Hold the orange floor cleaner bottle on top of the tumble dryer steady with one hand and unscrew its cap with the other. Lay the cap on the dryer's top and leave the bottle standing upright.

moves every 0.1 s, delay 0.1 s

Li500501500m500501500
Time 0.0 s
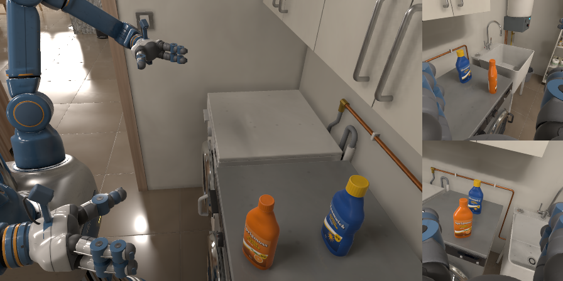C537 R465596323594507533534487407115t500428616i515570617m485570617e367536333 L463585464564507423423496436115t500572616i515429617m485429617e370540475

R501504501 L502501496t500495500i500506500m500506500
R504512503500499500500 L505504489501499501500t500488500i500512500m500512500
R508521505500498501500 L510508479503498502500t500488500i500512500m500512500
R512530507501498501500 L515512471504496502500t500489499i500511499m500511499
R515538510501497501500 L519514464504495503500t500490499i500511499m500511499
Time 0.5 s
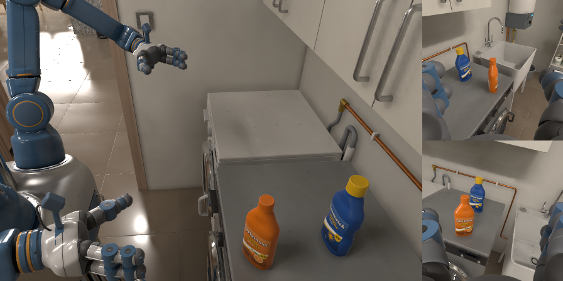C537 R467603325593508535536487407115t500428616i515570617m485570617e372537329 L466587457565510425425496434098t500561616i515441618m485441618e370540474

R517544512501497502500 L522517460504495504500t500489500i500511500m500511500
R518546513501497502500 L524518458505495505500t500488500i500512500m500512500
R519546514501496502500 L524519457506494505500t500488500i500512500m500512500
R520545514501496502500 L524519457506494505500t500499500i500501500m500501500
R520544514500496502500 L524519457505494505500t500493499i500506499m500506499
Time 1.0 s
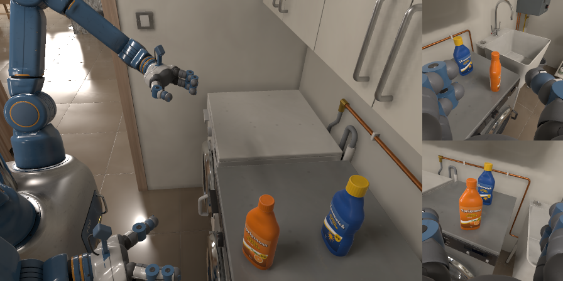C537 R477627332591510541542491410115t500428616i515570617m485570617e397548312 L479597434571523433432497427067t500546616i515456617m485456617e376540472

R521544515500496503500 L525519458505493505500t500497500i500503500m500503500
R522543516501496503500 L526520458506493506500t500495500i500505500m500505500
R523542517501496503500 L526520459506493506500t500494500i500505500m500505500
R524541518501496503500 L526521459506492507500t500487497i500511498m500511498
R526539519501495503500e531538498 L526522460506492508500t500497500i500502500m500502500
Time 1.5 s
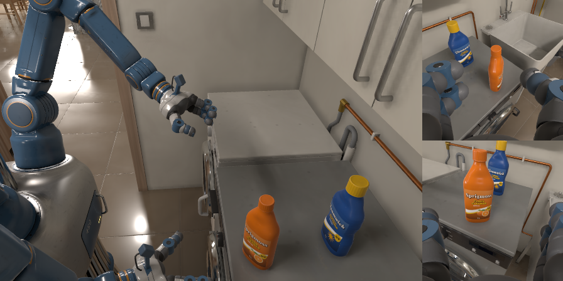C537 R490652341586513549550494413115t500428616i515570617m485570617e421568304 L493609411575537446442498418057t500541616i515461617m485461617e393542467

R527538520501495503500 L527522460506492509500t500502500i500498500m500498500e529503445
R529535521500495503500 L529523462507490509500e524504431
R531532523500494504500 L530523463507489510500e521510428
R530526523501495504500 L529521469506490510500e519515438
R529520523500496503500 L526518477505491509500
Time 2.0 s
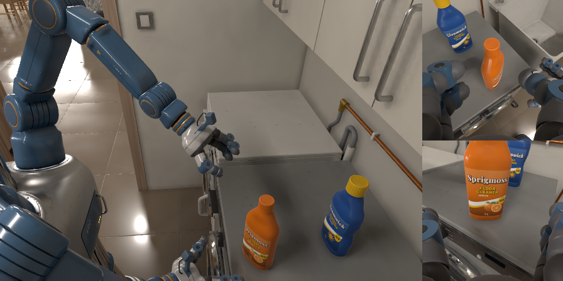C537 R506672353580518558559499419115t500428616i515570617m485570617e437589307 L509622390574557464457499410056t500540616i515461617m485461617e409545437

R524513519500497501500 L521515485504493506500
R517507514 L516513490
R510503508 L510508494
hold
R500499501
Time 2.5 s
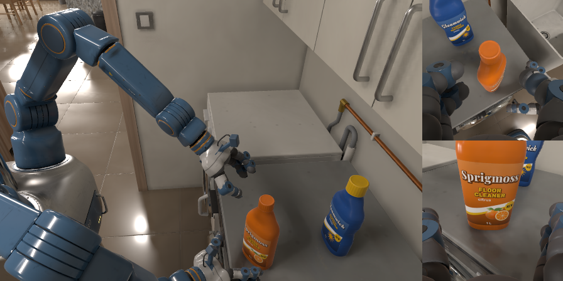C537 R517678361577518561562500421115t500428616i515570617m485570617e444598313 L518629383572564473464500407057t500541616i515461617m485461617e418554423

hold
hold
hold
R505500505 L502501502500504500500
R510501510 L503502505500509500500
R515503515 L506503508500513501500
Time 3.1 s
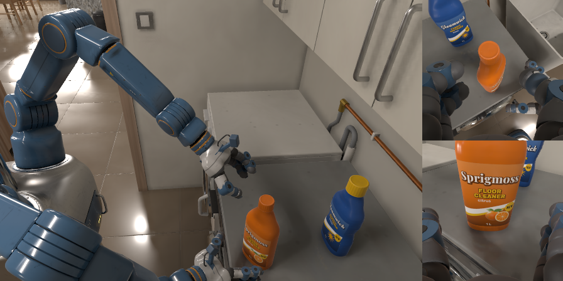C537 R518677362577518561562500421115t500428616i515570617m485570617e445598314 L518629383571564471462500407057t500541616i515461617m485461617e419554425

R520504518 L508503508500516501500e528523564
R521504519 L510502508500518500500e529534568
R521504518 L511501508500519499500e526543561
R521504518500499501500 L511501507499520499500e524550550
R517504514 L512502506499521500500
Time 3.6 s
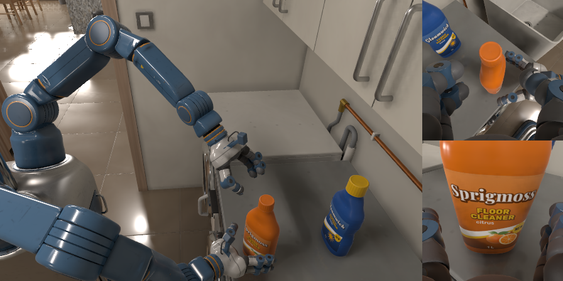C537 R528680372577519561562500421115t500428616i515570617m485570617e450604321 L523631387559565452436501423057t500541616i515460617m485460617e432568456

R512502510 L512502505499522500500
R506501505 L512503504499523500500
L510503501500522499500
R499500499 L507503500500517499500
L504501499500511500500e509521484
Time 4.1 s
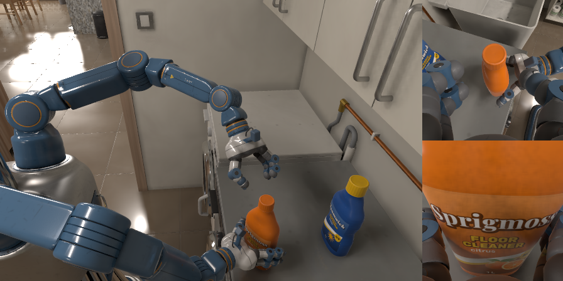C537 R534681377577519561563501422115t500428616i515570617m485570617e452607325 L530633390534565432411500455057t500541616i515460617m485460617e443597464

L501500499500505500500
L500500499
hold
hold
hold
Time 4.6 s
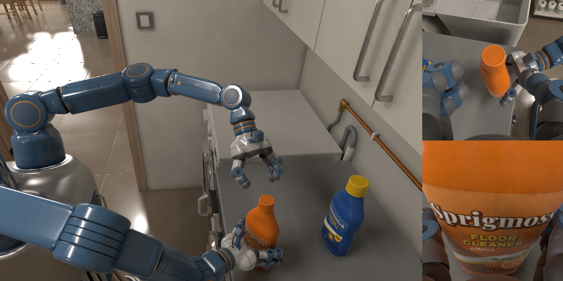C537 R534681377577519561562501422115t500428616i515570617m485570617e452607325 L531633390527564428406500465057t500541616i515460617m485460617e446602460

hold
L499499500
hold
L499499500
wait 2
Rt500502500i500497500m500497500 L500502497t500497500i500503500m500503500
Rt500505500i500495500m500495500 L502506493t500498500i500501500m500501500
L504510488t500493499i500505500m500505500
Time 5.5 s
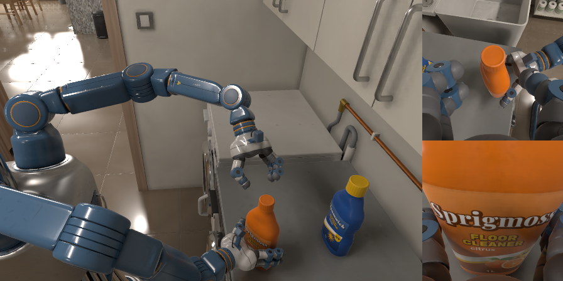C537 R534681377577519561562501422115t500429616i515570618m485570618e452607325 L531634390527564428406500465057t500540616i515461617m485461617e446602460

Rt500504500i500496500m500496500 L505513485t500499500i500500501m500500501
Rt500504500i500496500m500496500 L505514484t500495500i500504500m500504500
Rt500505500i500496500m500496500 L505513485t500502500i500501500m500501500
Ri500496500m500496500 L504510488t500502501i500501500m500501500
Rt500504499i500496499m500496499 L502507492
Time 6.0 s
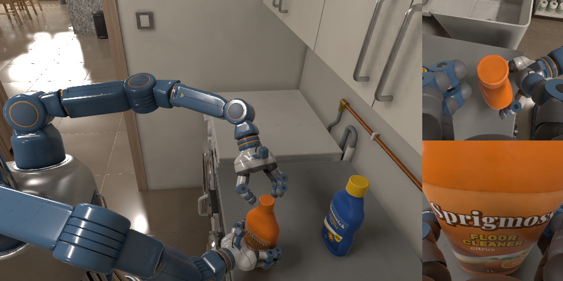C537 R534681377577519561562501422104t500436616i515562618m485562618e452607325 L534641382527564428406500465049t500536615i515464617m485464617e448607451

Rt500504500m500496500 L501503495
Rt500504500i500496500m500496500 L500501499
Rt500501500i500495500m500501500
Ri500498500m500501500
Rt500506501i500496501m500496501
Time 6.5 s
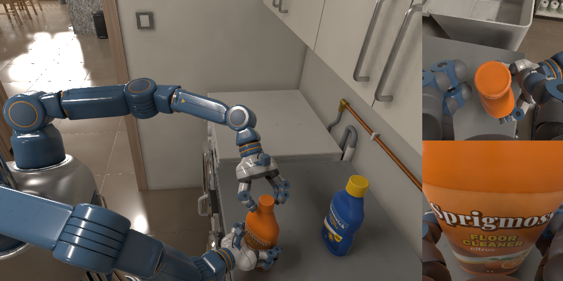C537 R534681377577519561562501422096t500440616i515558617m485559618e452607325 L535643380527564428406500465052t500538616i515464617m485464617e448609448

R500500500t500512501i500492501m500490501
Rt500517501i500487501m500486501
hold
Rt500516501i500486501m500487501
hold
R499500500 Lt500496500i500503500m500503500
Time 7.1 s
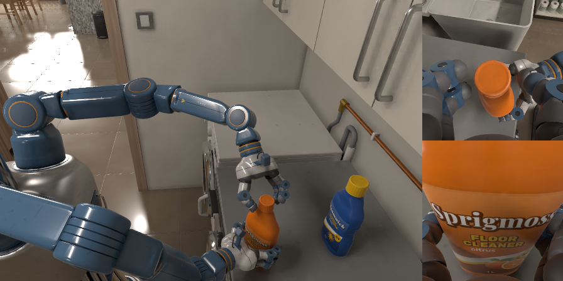C537 R534681377577519561562501422091t500443616i515556618m485557618e452607325 L535643380527564428406500465052t500538616i515464617m485464617e448609448

Lt500494500i500505500m500505500
L500499499
Lt500494500i500505500m500505500
Lt500494500i500505500m500505500
Lt500494500i500505500m500505500
Lt500498500i500505500m500505500
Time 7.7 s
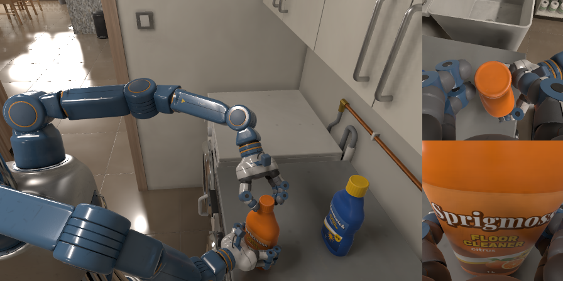C537 R534681377577519561562501422091t500443616i515556618m485557618e452607325 L535643379527564428406500465039t500531616i515469617m485469617e448609448

Lt500500499i500505500m500505500
Lt500498499i500501500m500501500
Lt500489496i500506498m500506498
Lt500481492i500511495m500511495
Lt500477487i500516492m500516492
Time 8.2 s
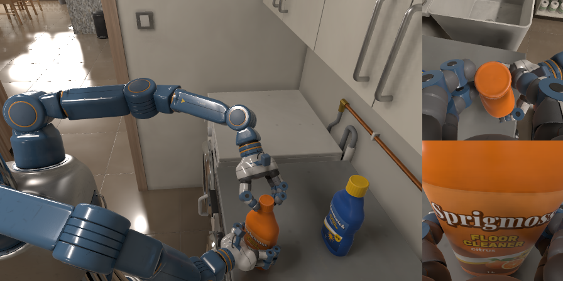C537 R534681377577519561563501422091t500443616i515556618m485557618e452607325 L535643379527564428406500465034t500530616i515473618m485473618e448609448

Lt500479488m500517492
L500499500500497500500i499517492
L500499500500494500500t500480489m501518492
L499499500500490500500
L499499500499487500500
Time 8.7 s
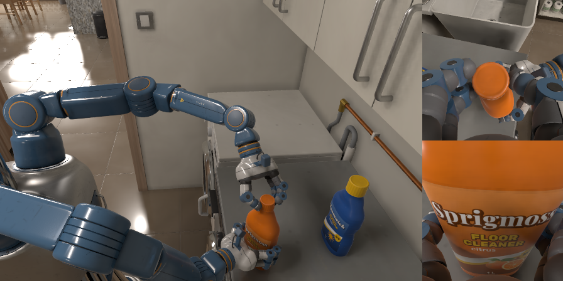C537 R534681377576519562563501422091t500443616i516556618m485557618e452607325 L535643379530565430408500461030t500526615i517474617m485473617e448608450

L499499499499484500500
L499499499500480500500t500481490i495518491m499520490
L499499498500478500500
L499499498499476500500t500484492i492519490m497523488e488452479
R500500500499502499500 L499500498499475501500
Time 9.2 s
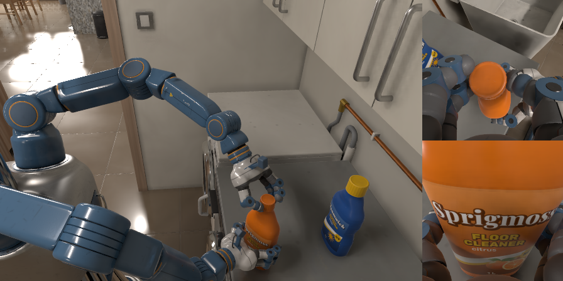C537 R534681377576519563564501423091t500443616i516556618m485557618e452607325 L534643379551565443425501434030t500523613i520472618m488469619e445595455

R500500499 L499499500500474501500t500486494m495525487
L500499500500474501500
L501500500499475501500
L501500500500475500500i490519490e478486436
L500500499500475500500t500481490i494518491m500520490
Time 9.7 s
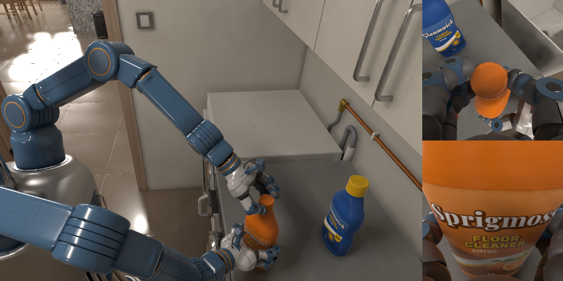C537 R534681376576519562563500422090t500444616i516556618m485557618e452607325 L534643378570564469460500408030t500526615i517473617m485472617e435572428

L500500499500475500500i496517492m502518492
Ri498487500m499486500 L499500498501475500500
L499499498501475500500
L499499498500476500500
L499498498500477500500
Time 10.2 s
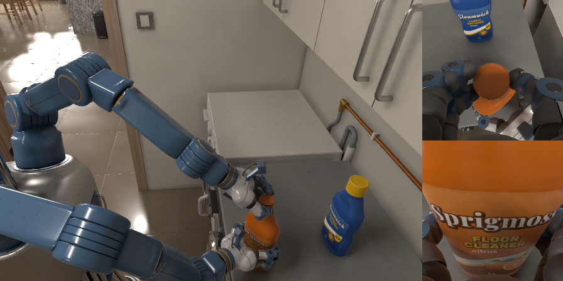C537 R534681376577519561562499422090t500444616i516556618m485557618e452607325 L534642378576564505506500400030t500527616i515474617m483474617e428575405

L499498498500479500500
L499498498500483499500t500479488m504517491
L500498499500486499500
L500497500499489499500
L499497500499492500500
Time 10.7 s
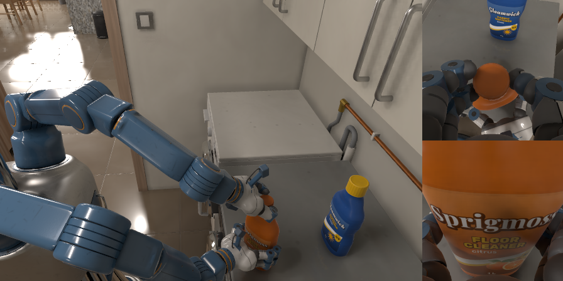C537 R534681376577519561562499422090t500444616i516556617m485557618e452607325 L534642377570564532541501409030t500527616i515474617m483474617e431589397

hold
L499498499500499499500
hold
hold
Lt500483491i498513494m502514494
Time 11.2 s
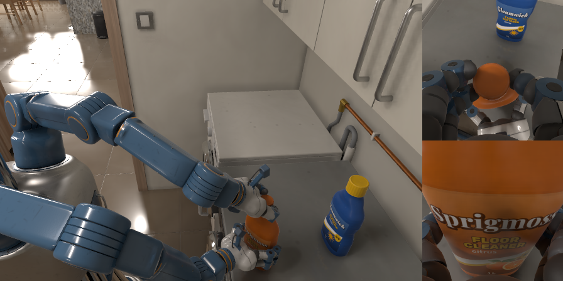C537 R534681376577519561562499422090t500444616i516556617m485557618e452607325 L534642377567564537548500412030t500527616i515474617m483474617e432593396

L499499500t500493497i499505498m502506498
L499500500t500501500i500499500m500499500
L499501500t500501500
L500501500500504500500t500501500i500498500m500498500
L499501501500508500500t500501500i500498500m500498500e494482501
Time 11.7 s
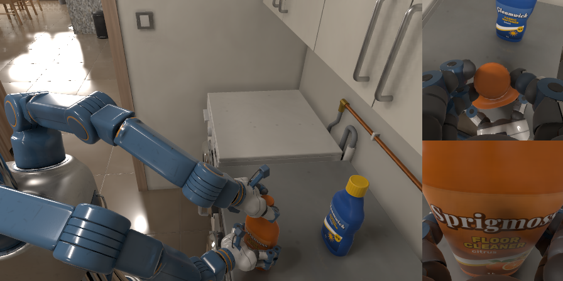C537 R534681376577519561562500422090t500444616i515556617m485557617e452607325 L534642377567564537548500412034t500530616i515473617m483473617e432593396

L499501501500513500500t500505499i500495500m500494500
L499500502500518500500t500508499i500493500m501491500
L499500502499521500500m502493500
L499500502500523500500t500504500m502496501
L500500501500523500500t500501500
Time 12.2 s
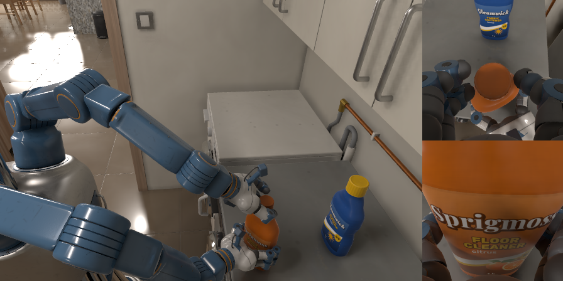C537 R534681376577519561562500422090t500444616i515556617m485557617e452607325 L534642377575564517522500402047t500536616i515467617m483466617e428580400

L500499501500523500500
L500500501500523501500t500499500
L500500501500524501500
L500500502499524500500
L500500502499523500500
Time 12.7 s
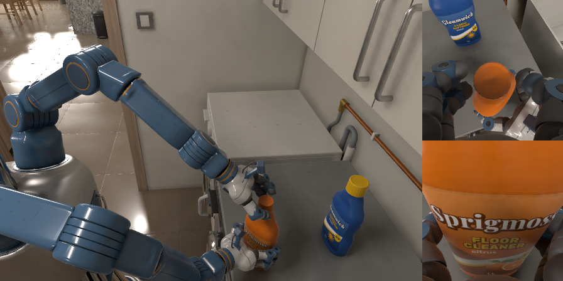C537 R534681376577519561562500422090t500444616i515556617m485557617e452607325 L534643378574565483477501403049t500537616i515465617m485465618e431571416

L501500501500522500500e522520562
L502498502500522500500
L501499502500522500500
L502498503499523500500
L502499503499524501500
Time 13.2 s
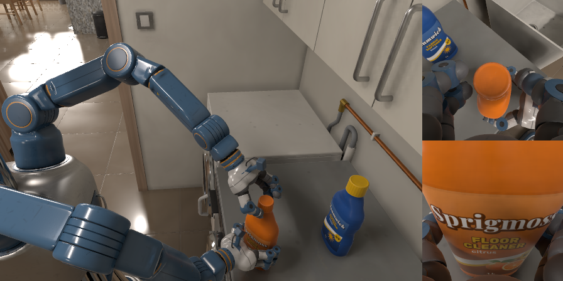C537 R534681376577519561562500422090t500444616i515556617m485557617e452607325 L534643378560565453438501422049t500536616i515465617m485465618e442584448

L502500503500523500500
L501500501500522500500
L501500500499521500500
L500501500499517500500
L499501500500511500500
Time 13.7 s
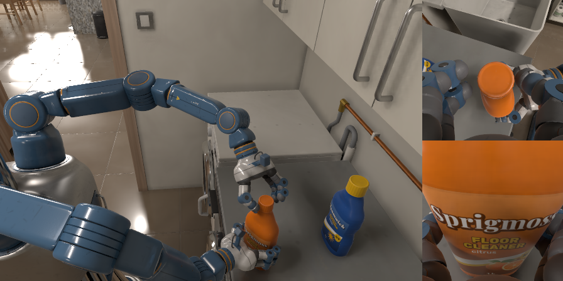C537 R534681377577519561562500422090t500444616i515556617m485557617e452607325 L535642379535564432411500454049t500536616i515465617m485465618e448607453

L499500500501506500500
hold
L500499500
hold
Lt500498500i500501500m500503499
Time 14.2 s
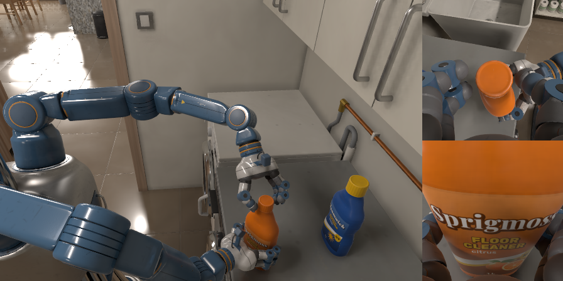C537 R534681376577519561562500422090t500444616i515556617m485557617e452607325 L535643379527565429406500465049t500536616i515465617m485465618e449610447

Lt500495500i500504500m500506499
L500500499m500506500
Lt500495500i500504500
Lt500499500i500504500m500504500
Lt500501500i500504500m500505500
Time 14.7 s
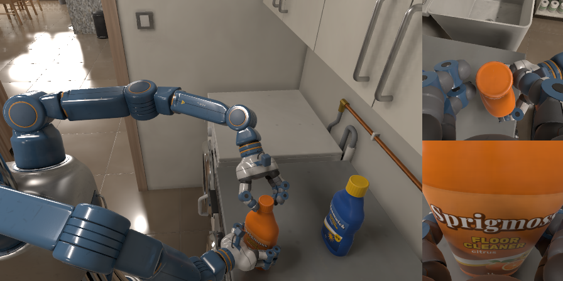C537 R534681377577519561562500422090t500444616i515556617m484557617e452607325 L535643379527565429407500464041t500532616i515468617m485470617e449610447

Li500504500m500505500
Li500504500m500505500
Li500504500m500505500
Li500504500m500506500
Li500504500m500501500
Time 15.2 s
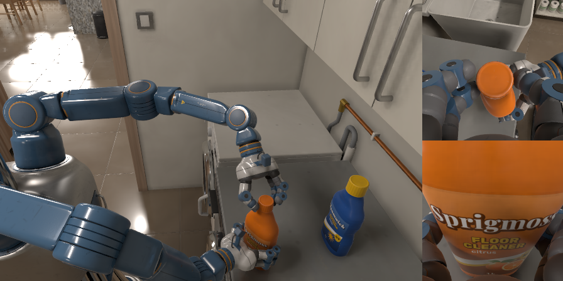C537 R534681377577519561562500422090t500444616i515556617m484556617e452607325 L535643379527565429407500464037t500533616i515473617m485475618e449610447

Li500504500m500500499
Li500505500
Lt500494498i500504498m500507497
Lt500486494i500509495m500514494
Lt500484494i500511495m500515494
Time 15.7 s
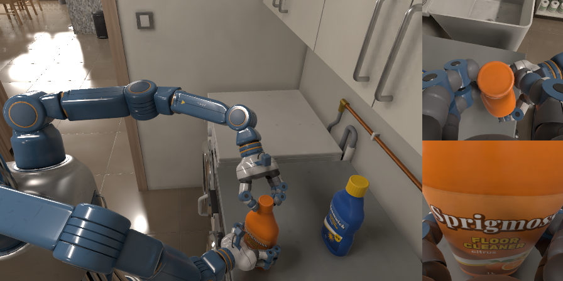C537 R534681377577519561562500422090t500444616i515556617m485556617e452607325 L535643379527565429407500464035t500533616i515477618m485476617e449610447

L499499500i500510495
L499499500500498500500t500484493i499512494m500515493
L498499500499494500500t500482492i499514493m500517492
L498499500499490500500t500481491i499515492m500519491
L498499500500486500500e495480518
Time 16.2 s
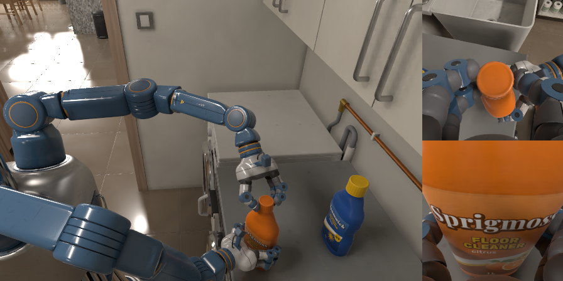C537 R534681376577519561562500422090t500444616i515556617m485556617e452607325 L535643379530565430408500460031t500531615i516477617m485477617e448609450

L498499498500482500500
L497499498500480500500m501518490
L497499498500479500500
L498500497499478500500
L498500497499478500500
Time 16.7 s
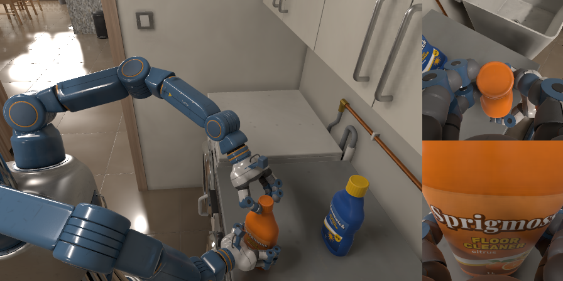C537 R534681376577519561562500422090t500444616i515556617m485556617e452607325 L534643379552565444426501432031t500531615i516477617m485477617e445594454

L498501497499478501500
L498501497500478501500
L499501498500477500500
L500500498500477500500e477483435
L500499497500477500500
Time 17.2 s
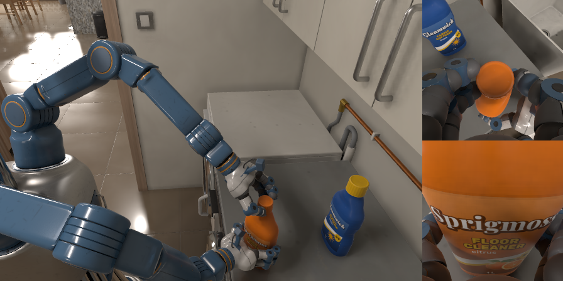C537 R534681377577519561562500422090t500444616i515556617m484556617e452607325 L533643378570565470461500408031t500531615i517478616m485477617e436573429

L500498497500477500500
R500500500 L500498496500478499500i497515492
L500498496500478499500
L500497496500478499500
L500497496500478499500
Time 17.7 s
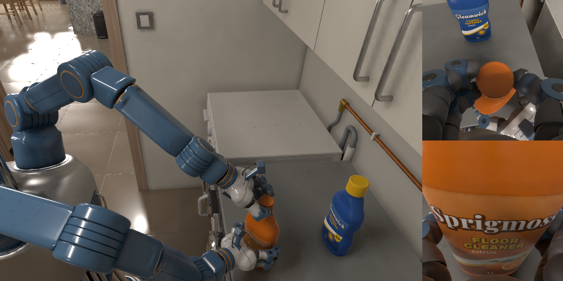C537 R534681377577519561562500422090t500444616i515556617m484556617e452607325 L533642378576565502502500400031t500531615i516478616m485477617e429574407

R500500500500500500500 L500497496499478499500
L500497496499480499500
Ri501487501m500487501 L500497496500483500500
L499496497500487500500
L499497497499490499500
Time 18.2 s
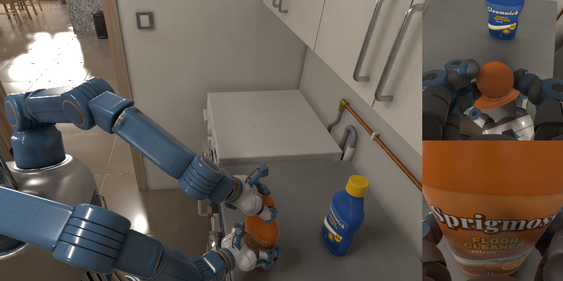C537 R534681376577519561562500422090t500444616i515556617m484556617e452607325 L534642377570565531540501408031t500531615i515478617m484477617e431587398

hold
L499497498500498499500
hold
L500497498
hold
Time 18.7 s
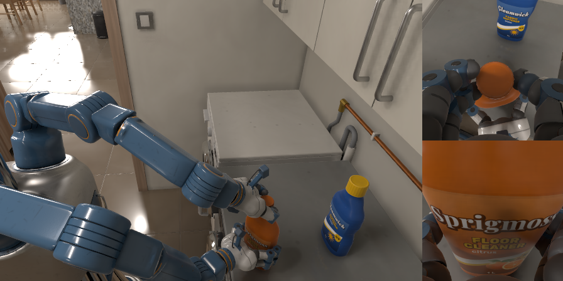C537 R534681377577519561562500422090t500444616i515556617m485557618e452607325 L533642377567565537548501412031t500531615i515478617m484477617e432593396

Lt500484493i498513493m502516492
Lt500493498i499506498m501507498
L500498498t500501500i500499500m499500500
L500499498t500501500m500499500
L499501498t500502500i500499500m500499500
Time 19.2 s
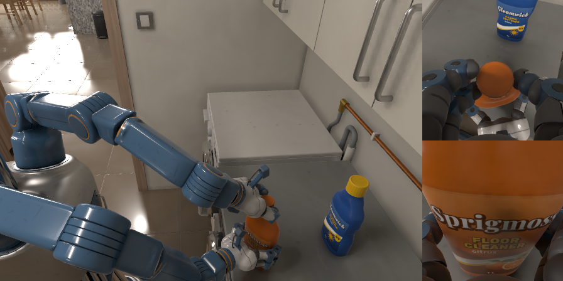C537 R534681377577519561562500422090t500444616i515556617m485557618e452607325 L534642377567564537548501412033t500532615i515477617m484476618e432594396

R499500500 L500501499500504500500i500499499m500498499
L500500499500508500500t500504499i500496499m500496499
L500500499499512500500t500505500i499490499m500489499
L499500500499517500500t500504500i499489499m500488499
L499500501500521500500t500501501i499490500m500489500e492470512
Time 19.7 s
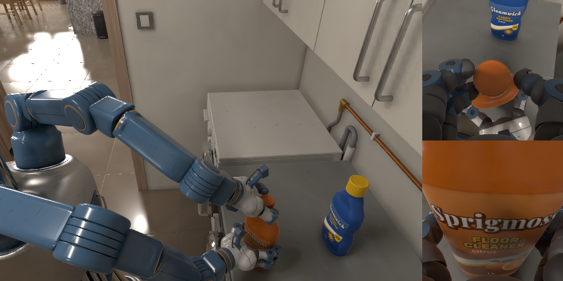C537 R534681377577519561562500422090t500444616i515556617m485557618e452607325 L534642376571564529538500408042t500536615i516471617m484471617e431587398

L500500502500522500500i500495500m500496500
L500500502500523500500i500500501m500500501
L499499502500523500500
L499499501500523500500
L500500501500524500500
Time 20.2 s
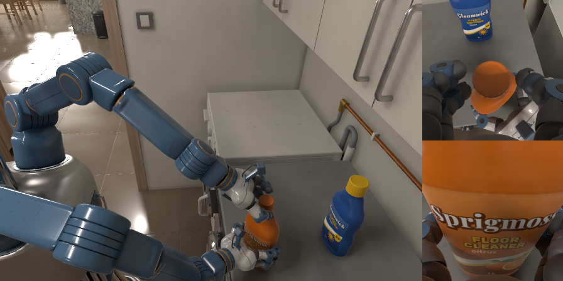C537 R534681377577519561562500422090t500444616i516556617m485557618e452607325 L533642377577564498497500400051t500537616i515464617m484463618e429573408

L500501501499524500500m500501500
L500501501499523500500
L501500502500522500500e523518562
L502498502500522500500
L501498502500522500500
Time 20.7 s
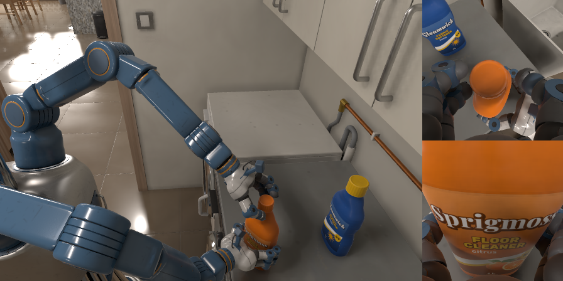C537 R534681376577519561562500422090t500444616i516556617m485557618e452607325 L533643377568564465454501411049t500537616i515465617m484464618e437575434

L501498503500523500500
L501498502499524501500
L502499502499524501500
L502500502500522500500
Rt500514500i499487500m500486501 L501500501500521499500
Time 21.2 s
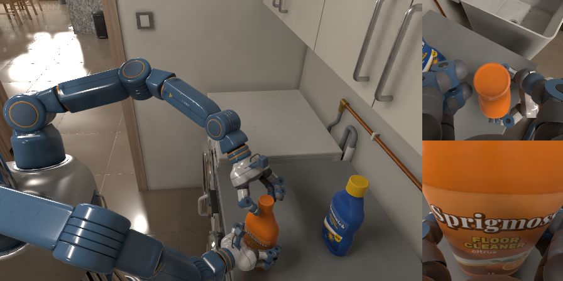C537 R534681377577519561562500422090t500444616i516556617m485557618e452607325 L534642378546565439420500440049t500537616i515465617m484465618e446600456

L500500500500518499500
L499500499500513500500
L499500499500507500500
hold
hold
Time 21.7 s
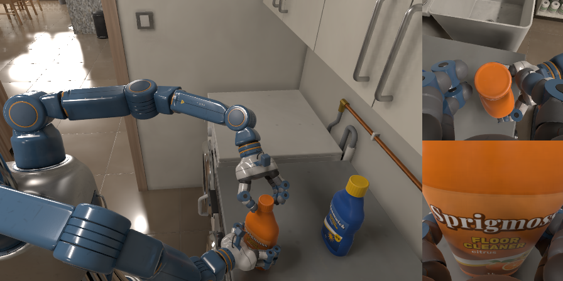C537 R534681377577519561562500422090t500444616i515555617m485557618e452607325 L535642379527564429407500464049t500537616i515465617m484465618e449610448

L499499500500500500500t500497500i500503500m500504500
Lt500495500i500505500m500506500
Lt500495500i500505500
Lt500495500i500505500m500506500
Lt500495500i500505500m500506500
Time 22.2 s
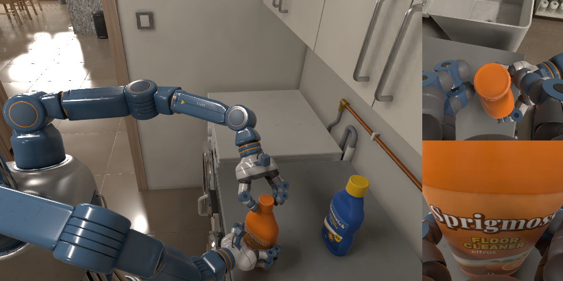C537 R534681377577519561562500422090t500443616i515555617m485556618e452607325 L534642379527564428406500465042t500533616i515468617m484469618e449610448

Lt500495500i500505500m500506500
Lt500497500i500505500
Lt500501500i500505500m500501499
Li500503500
Lt500490496i500506497m500509496
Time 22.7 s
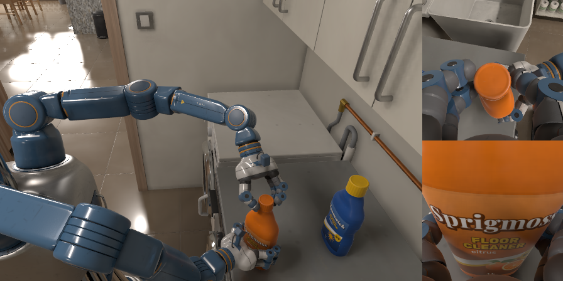C537 R534681377577519561562500422090t500443616i515555617m485556618e452607325 L534642379527564429407500465034t500530616i515473618m484472618e449610448

Lt500481491i500512494m500516493
hold
Lt500485493m501515494
L499499501500497500500
L499499501500493500500t500484493m501516494
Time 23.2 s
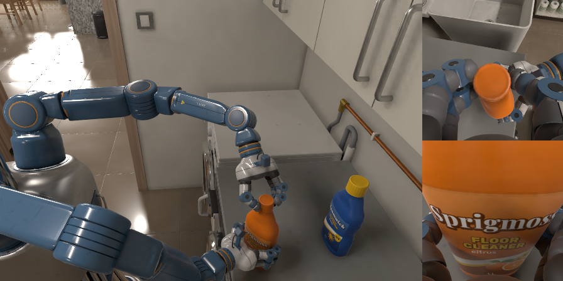C537 R534681376577519561562500422090t500443616i515555617m485556618e452607325 L535642378527564429407500464031t500528615i516475617m484473617e449610448

L499498501500488500500t500483492i499512494m500517493
L499498500500485500500t500482491i499514494m500518492e495479516
L498499500499482500500t500480489i499516492m501520490
L497499499499479500500
L497499499500478500500t500482491i498514493m501518491
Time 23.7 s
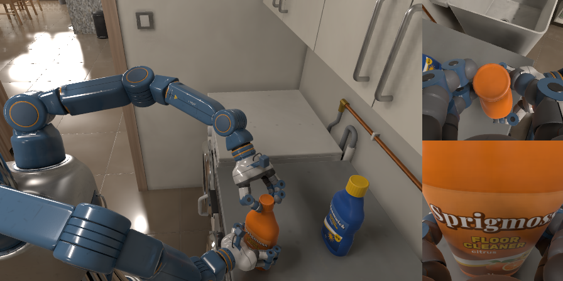C537 R534681377577519561562500422090t500444616i516555617m485556618e452607325 L534642378544565437418500443030t500527615i516475617m484473618e446601455

L498500499500478500500t500481489i498516492m501520490
L498500499500478500500
L498500499500478501500
L498500499500478501500t500481490e479465441
L499500499500477500500
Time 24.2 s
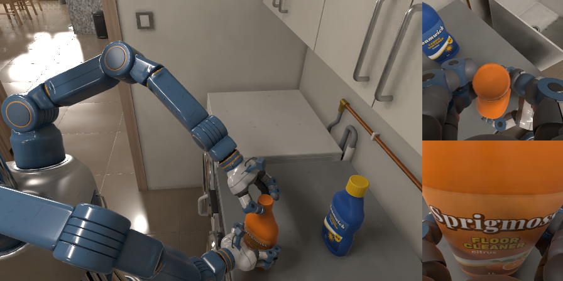C537 R534681377577519561562500422090t500444616i516555617m485557618e452607325 L533642378565564460448500415030t500527615i516475617m485473618e440578441

L499499499500477500500
L499499499500477500500
Ri498488501m498486501 L499498499500477500500
L499498498500478500500
L499498497500478500500
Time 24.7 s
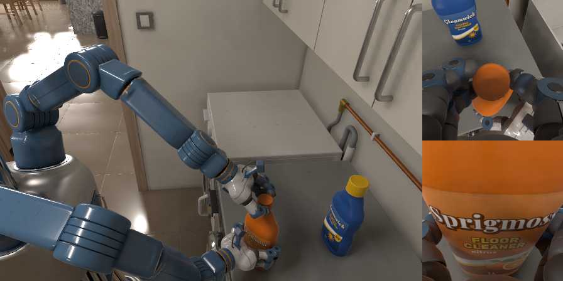C537 R534681377577519561562499422090t500444616i516555617m486557618e452607325 L533642378576565491488500401030t500527615i516475617m485473618e430572413

L499497497500477499500
L499497497500477499500i497515492
L499497497500479500500
L498500499500481500500
L499500499500484500500t500483491i497514493m501519491
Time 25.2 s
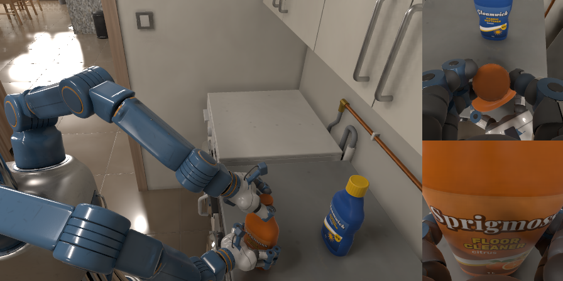C537 R534681377577519561562500422090t500444616i515556617m485557618e452607325 L534641377573564523530500404030t500527615i516475617m484473618e430582402

L499500499500489500500t500486494i497512495m501516493
L499500500500492500500t500487494i497511495
Lm502515494
hold
hold
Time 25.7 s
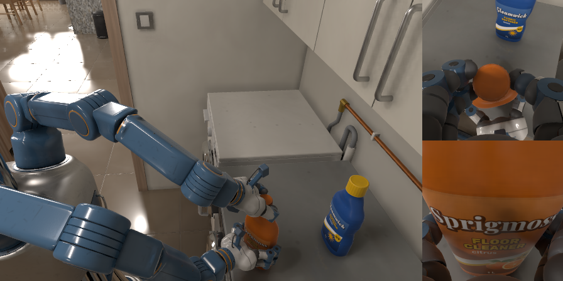C537 R534681377577519561562500422090t500444616i515556617m485557618e452607325 L533641376567564537548500412031t500527615i515475617m484473618e433592398

L499495500
L499491500
L499488499500502500500
L499487500500504500500
L500489500500506500500
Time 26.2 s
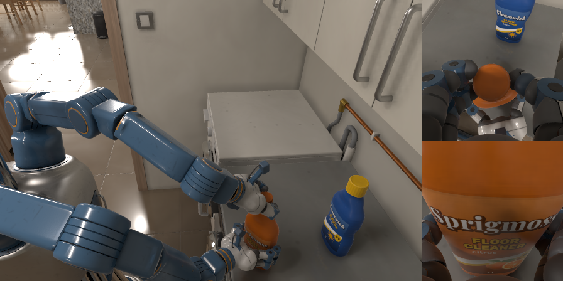C537 R534681377577519561562500422090t500444616i515556617m485557618e452607325 L533638376568564536547500412031t500527615i515475617m484473618e432590398

L500492500500507500500
L499496500500505500500
L499498500
hold
hold
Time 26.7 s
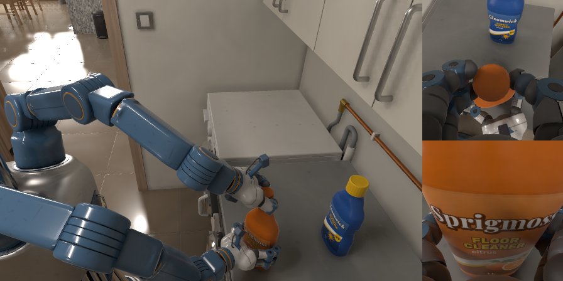C537 R534681377577519561562500422090t500444616i515556617m484557618e452607325 L533635376571564530539500408031t500527615i515475617m484473618e431583401

Rt500511501i499490501m500490501 L501500507500501501500
Rt500504500i500497500m500497500 L502500515501503501500
Rt500499500i500501500m500501500 L502500523501504502500e498484512
Rt500499500i500501500m500501500 L503502529501505503500e499482517
Rt500499500i500502500m500502500 L504507536502507503500
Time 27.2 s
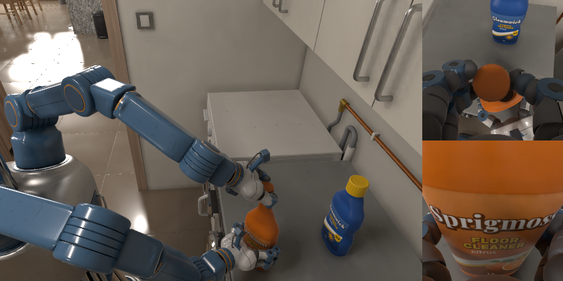C537 R534681377577519561562500422092t500442615i515557617m485557618e452607325 L534635383570565528535501406031t500527615i515475617m484473618e431579404

Rt500499500i500502500m500502500 L505515542503509504500
Rt500494500i500506500m500506500 L505523542503511505500
R499499499t500488500i500512500m500511500 L504530537502511506500m503515493
R493498495t500487499i500509501 L503536530502511506500
R486496490t500492500 L502540524503511505500
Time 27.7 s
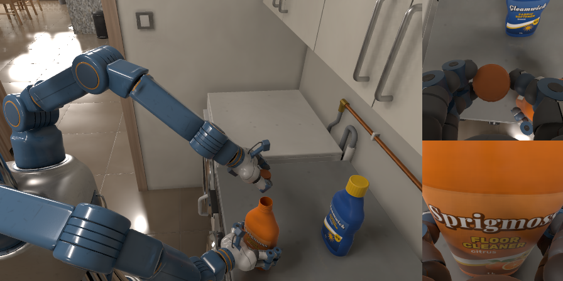C537 R534681376577519561562500422106t500435616i515563618m485564618e452607325 L536645404569570518518508402031t500527615i515475617m484473618e434574419

R478492482i500503500 L501544518503511505500
R471490475t500500501 L501545515502510505500e515523512
R469488471 L501546511502510505500e514526510
R470486470 L501547508503510505500
R472484469 L500547505502508504500
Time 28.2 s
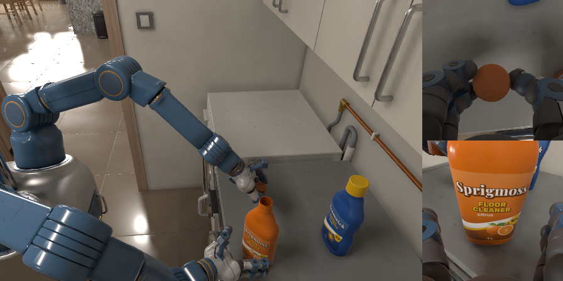C537 R521677365577519561562500422115t500427615i515571617m485570617e446599316 L538670414564577508496514401031t500527615i515475617m484473618e442585428

R475482469 L500546504501506503500t500486494i498513494m504516493
R479479468 L500540502i498512494
R483478469 L499532501500501500500t500485493i498513493m503517492
R489481475 L499522500i498513494
R494487484 L500514500t500487494i498511495m503515493
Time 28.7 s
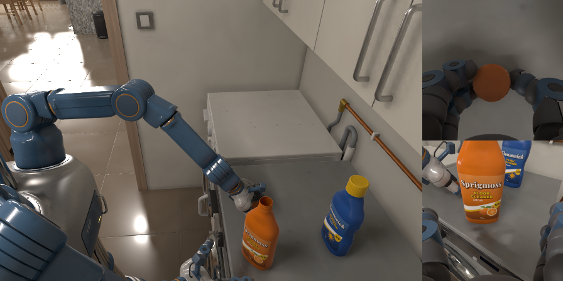C537 R509667348577519561562500422115t500428616i515571617m485570617e436586307 L538694416560580504486516402030t500527615i515475617m484473618e447601430

R498493492 L500507500
L500504500
L500502500t500485494i498512495m503516493
Lt500483492i498514493m503517492
Lt500481491i497515493m502519491
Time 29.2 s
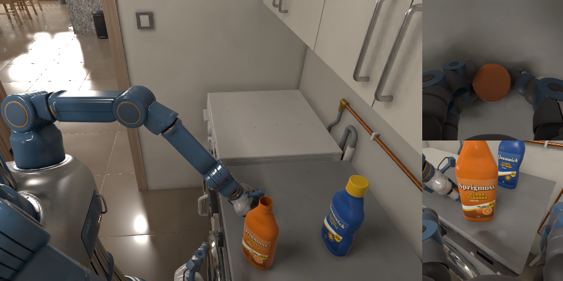C537 R507663343577519561562500422115t500428616i515571617m485570617e433583305 L538698416561579504486516402031t500528615i515475617m485474618e447605429

Lt500480490i497516492m502520490
L500500500
Lt500481490
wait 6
Lt500482491i498515493m502519491
Lt500491496i499508497m501510496
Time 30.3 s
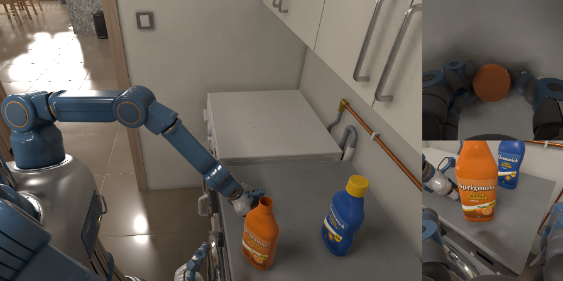C537 R507663343577519561562500422115t500428616i515571617m485570617e433583305 L538698416561579504486516402030t500527615i515476616m484474618e447605429

L500501500t500501500i500501500m500501500
L500502500499500499500i500499500m500499500
L500502500499499499500t500501500i500498500m500498500
L500501500t500501500i500498500m500497500
Lt500503500i499497500m500496500
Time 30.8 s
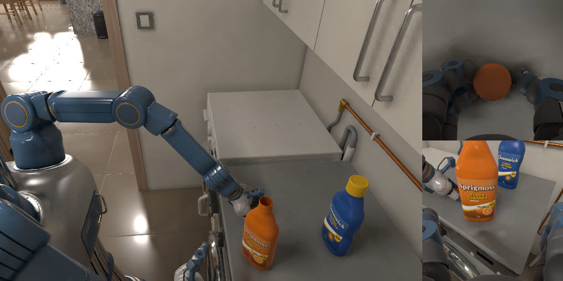C537 R507663343577519561562500422115t500428616i515571617m485570617e433583305 L538698416561579504487515402034t500530616i516474617m485472617e447605428

L500500501t500510500i499489500m500489500
L499498501499499499500t500517500i499485500m500484499
L497489499498497496500t500518499i500487500m500487499
L495480498496496495500t500515499i500492500m500493500
L490475498496495495500t500503500m500498500
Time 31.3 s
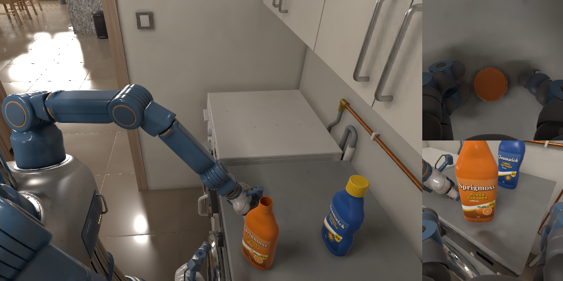C537 R508663343577519561562500422115t500428616i515571617m485570617e433583305 L537695416564577504490513401062t500545615i515461617m485459617e446602424

L486474500496495494500t500497500e474487440
L486471500496495493500t500495501m500501500e472492445
L481468500496494493500e470492452
L474467500495493493500e466488457
L473470499496494493500
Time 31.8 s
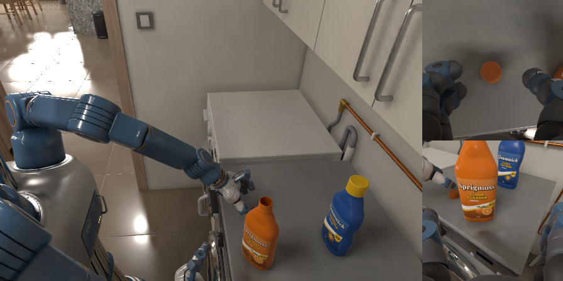C537 R507663343577519561562500422115t500428616i515571617m485570617e433583305 L528679415572569504501504400063t500544616i515459617m485458617e433595396

L478478499497496495500
L487488500
hold
L500500501500500500500
hold
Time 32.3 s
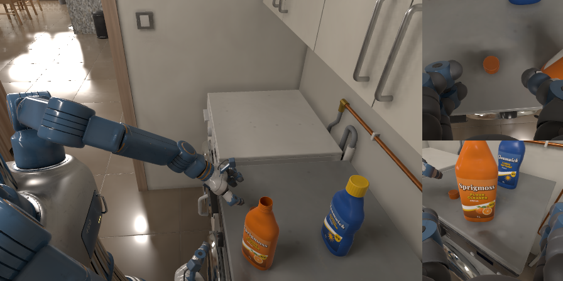C537 R507663343577519561562500422115t500428616i515571617m485570617e433583305 L520671415576565505506500400062t500543616i515459617m485458617e422590385

hold
hold
hold
hold
hold
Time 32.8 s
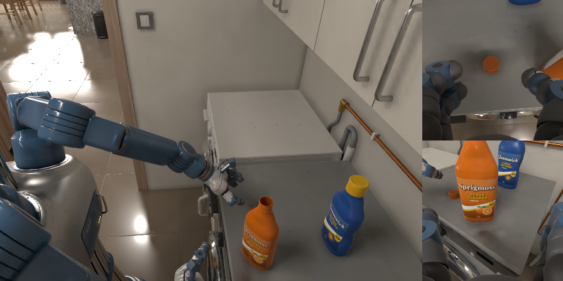C537 R507663343577519561562500422115t500428616i515571617m485570617e433583305 L520671415576565505506500400062t500543616i515459617m485458617e422590385

hold
hold
hold
hold
hold
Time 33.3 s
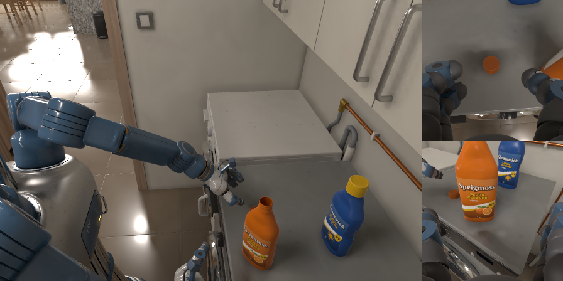C537 R507663343577519561562500422115t500428616i515571617m485570617e433583305 L520671415576565505506500400062t500543616i515459617m485458617e422590385

done
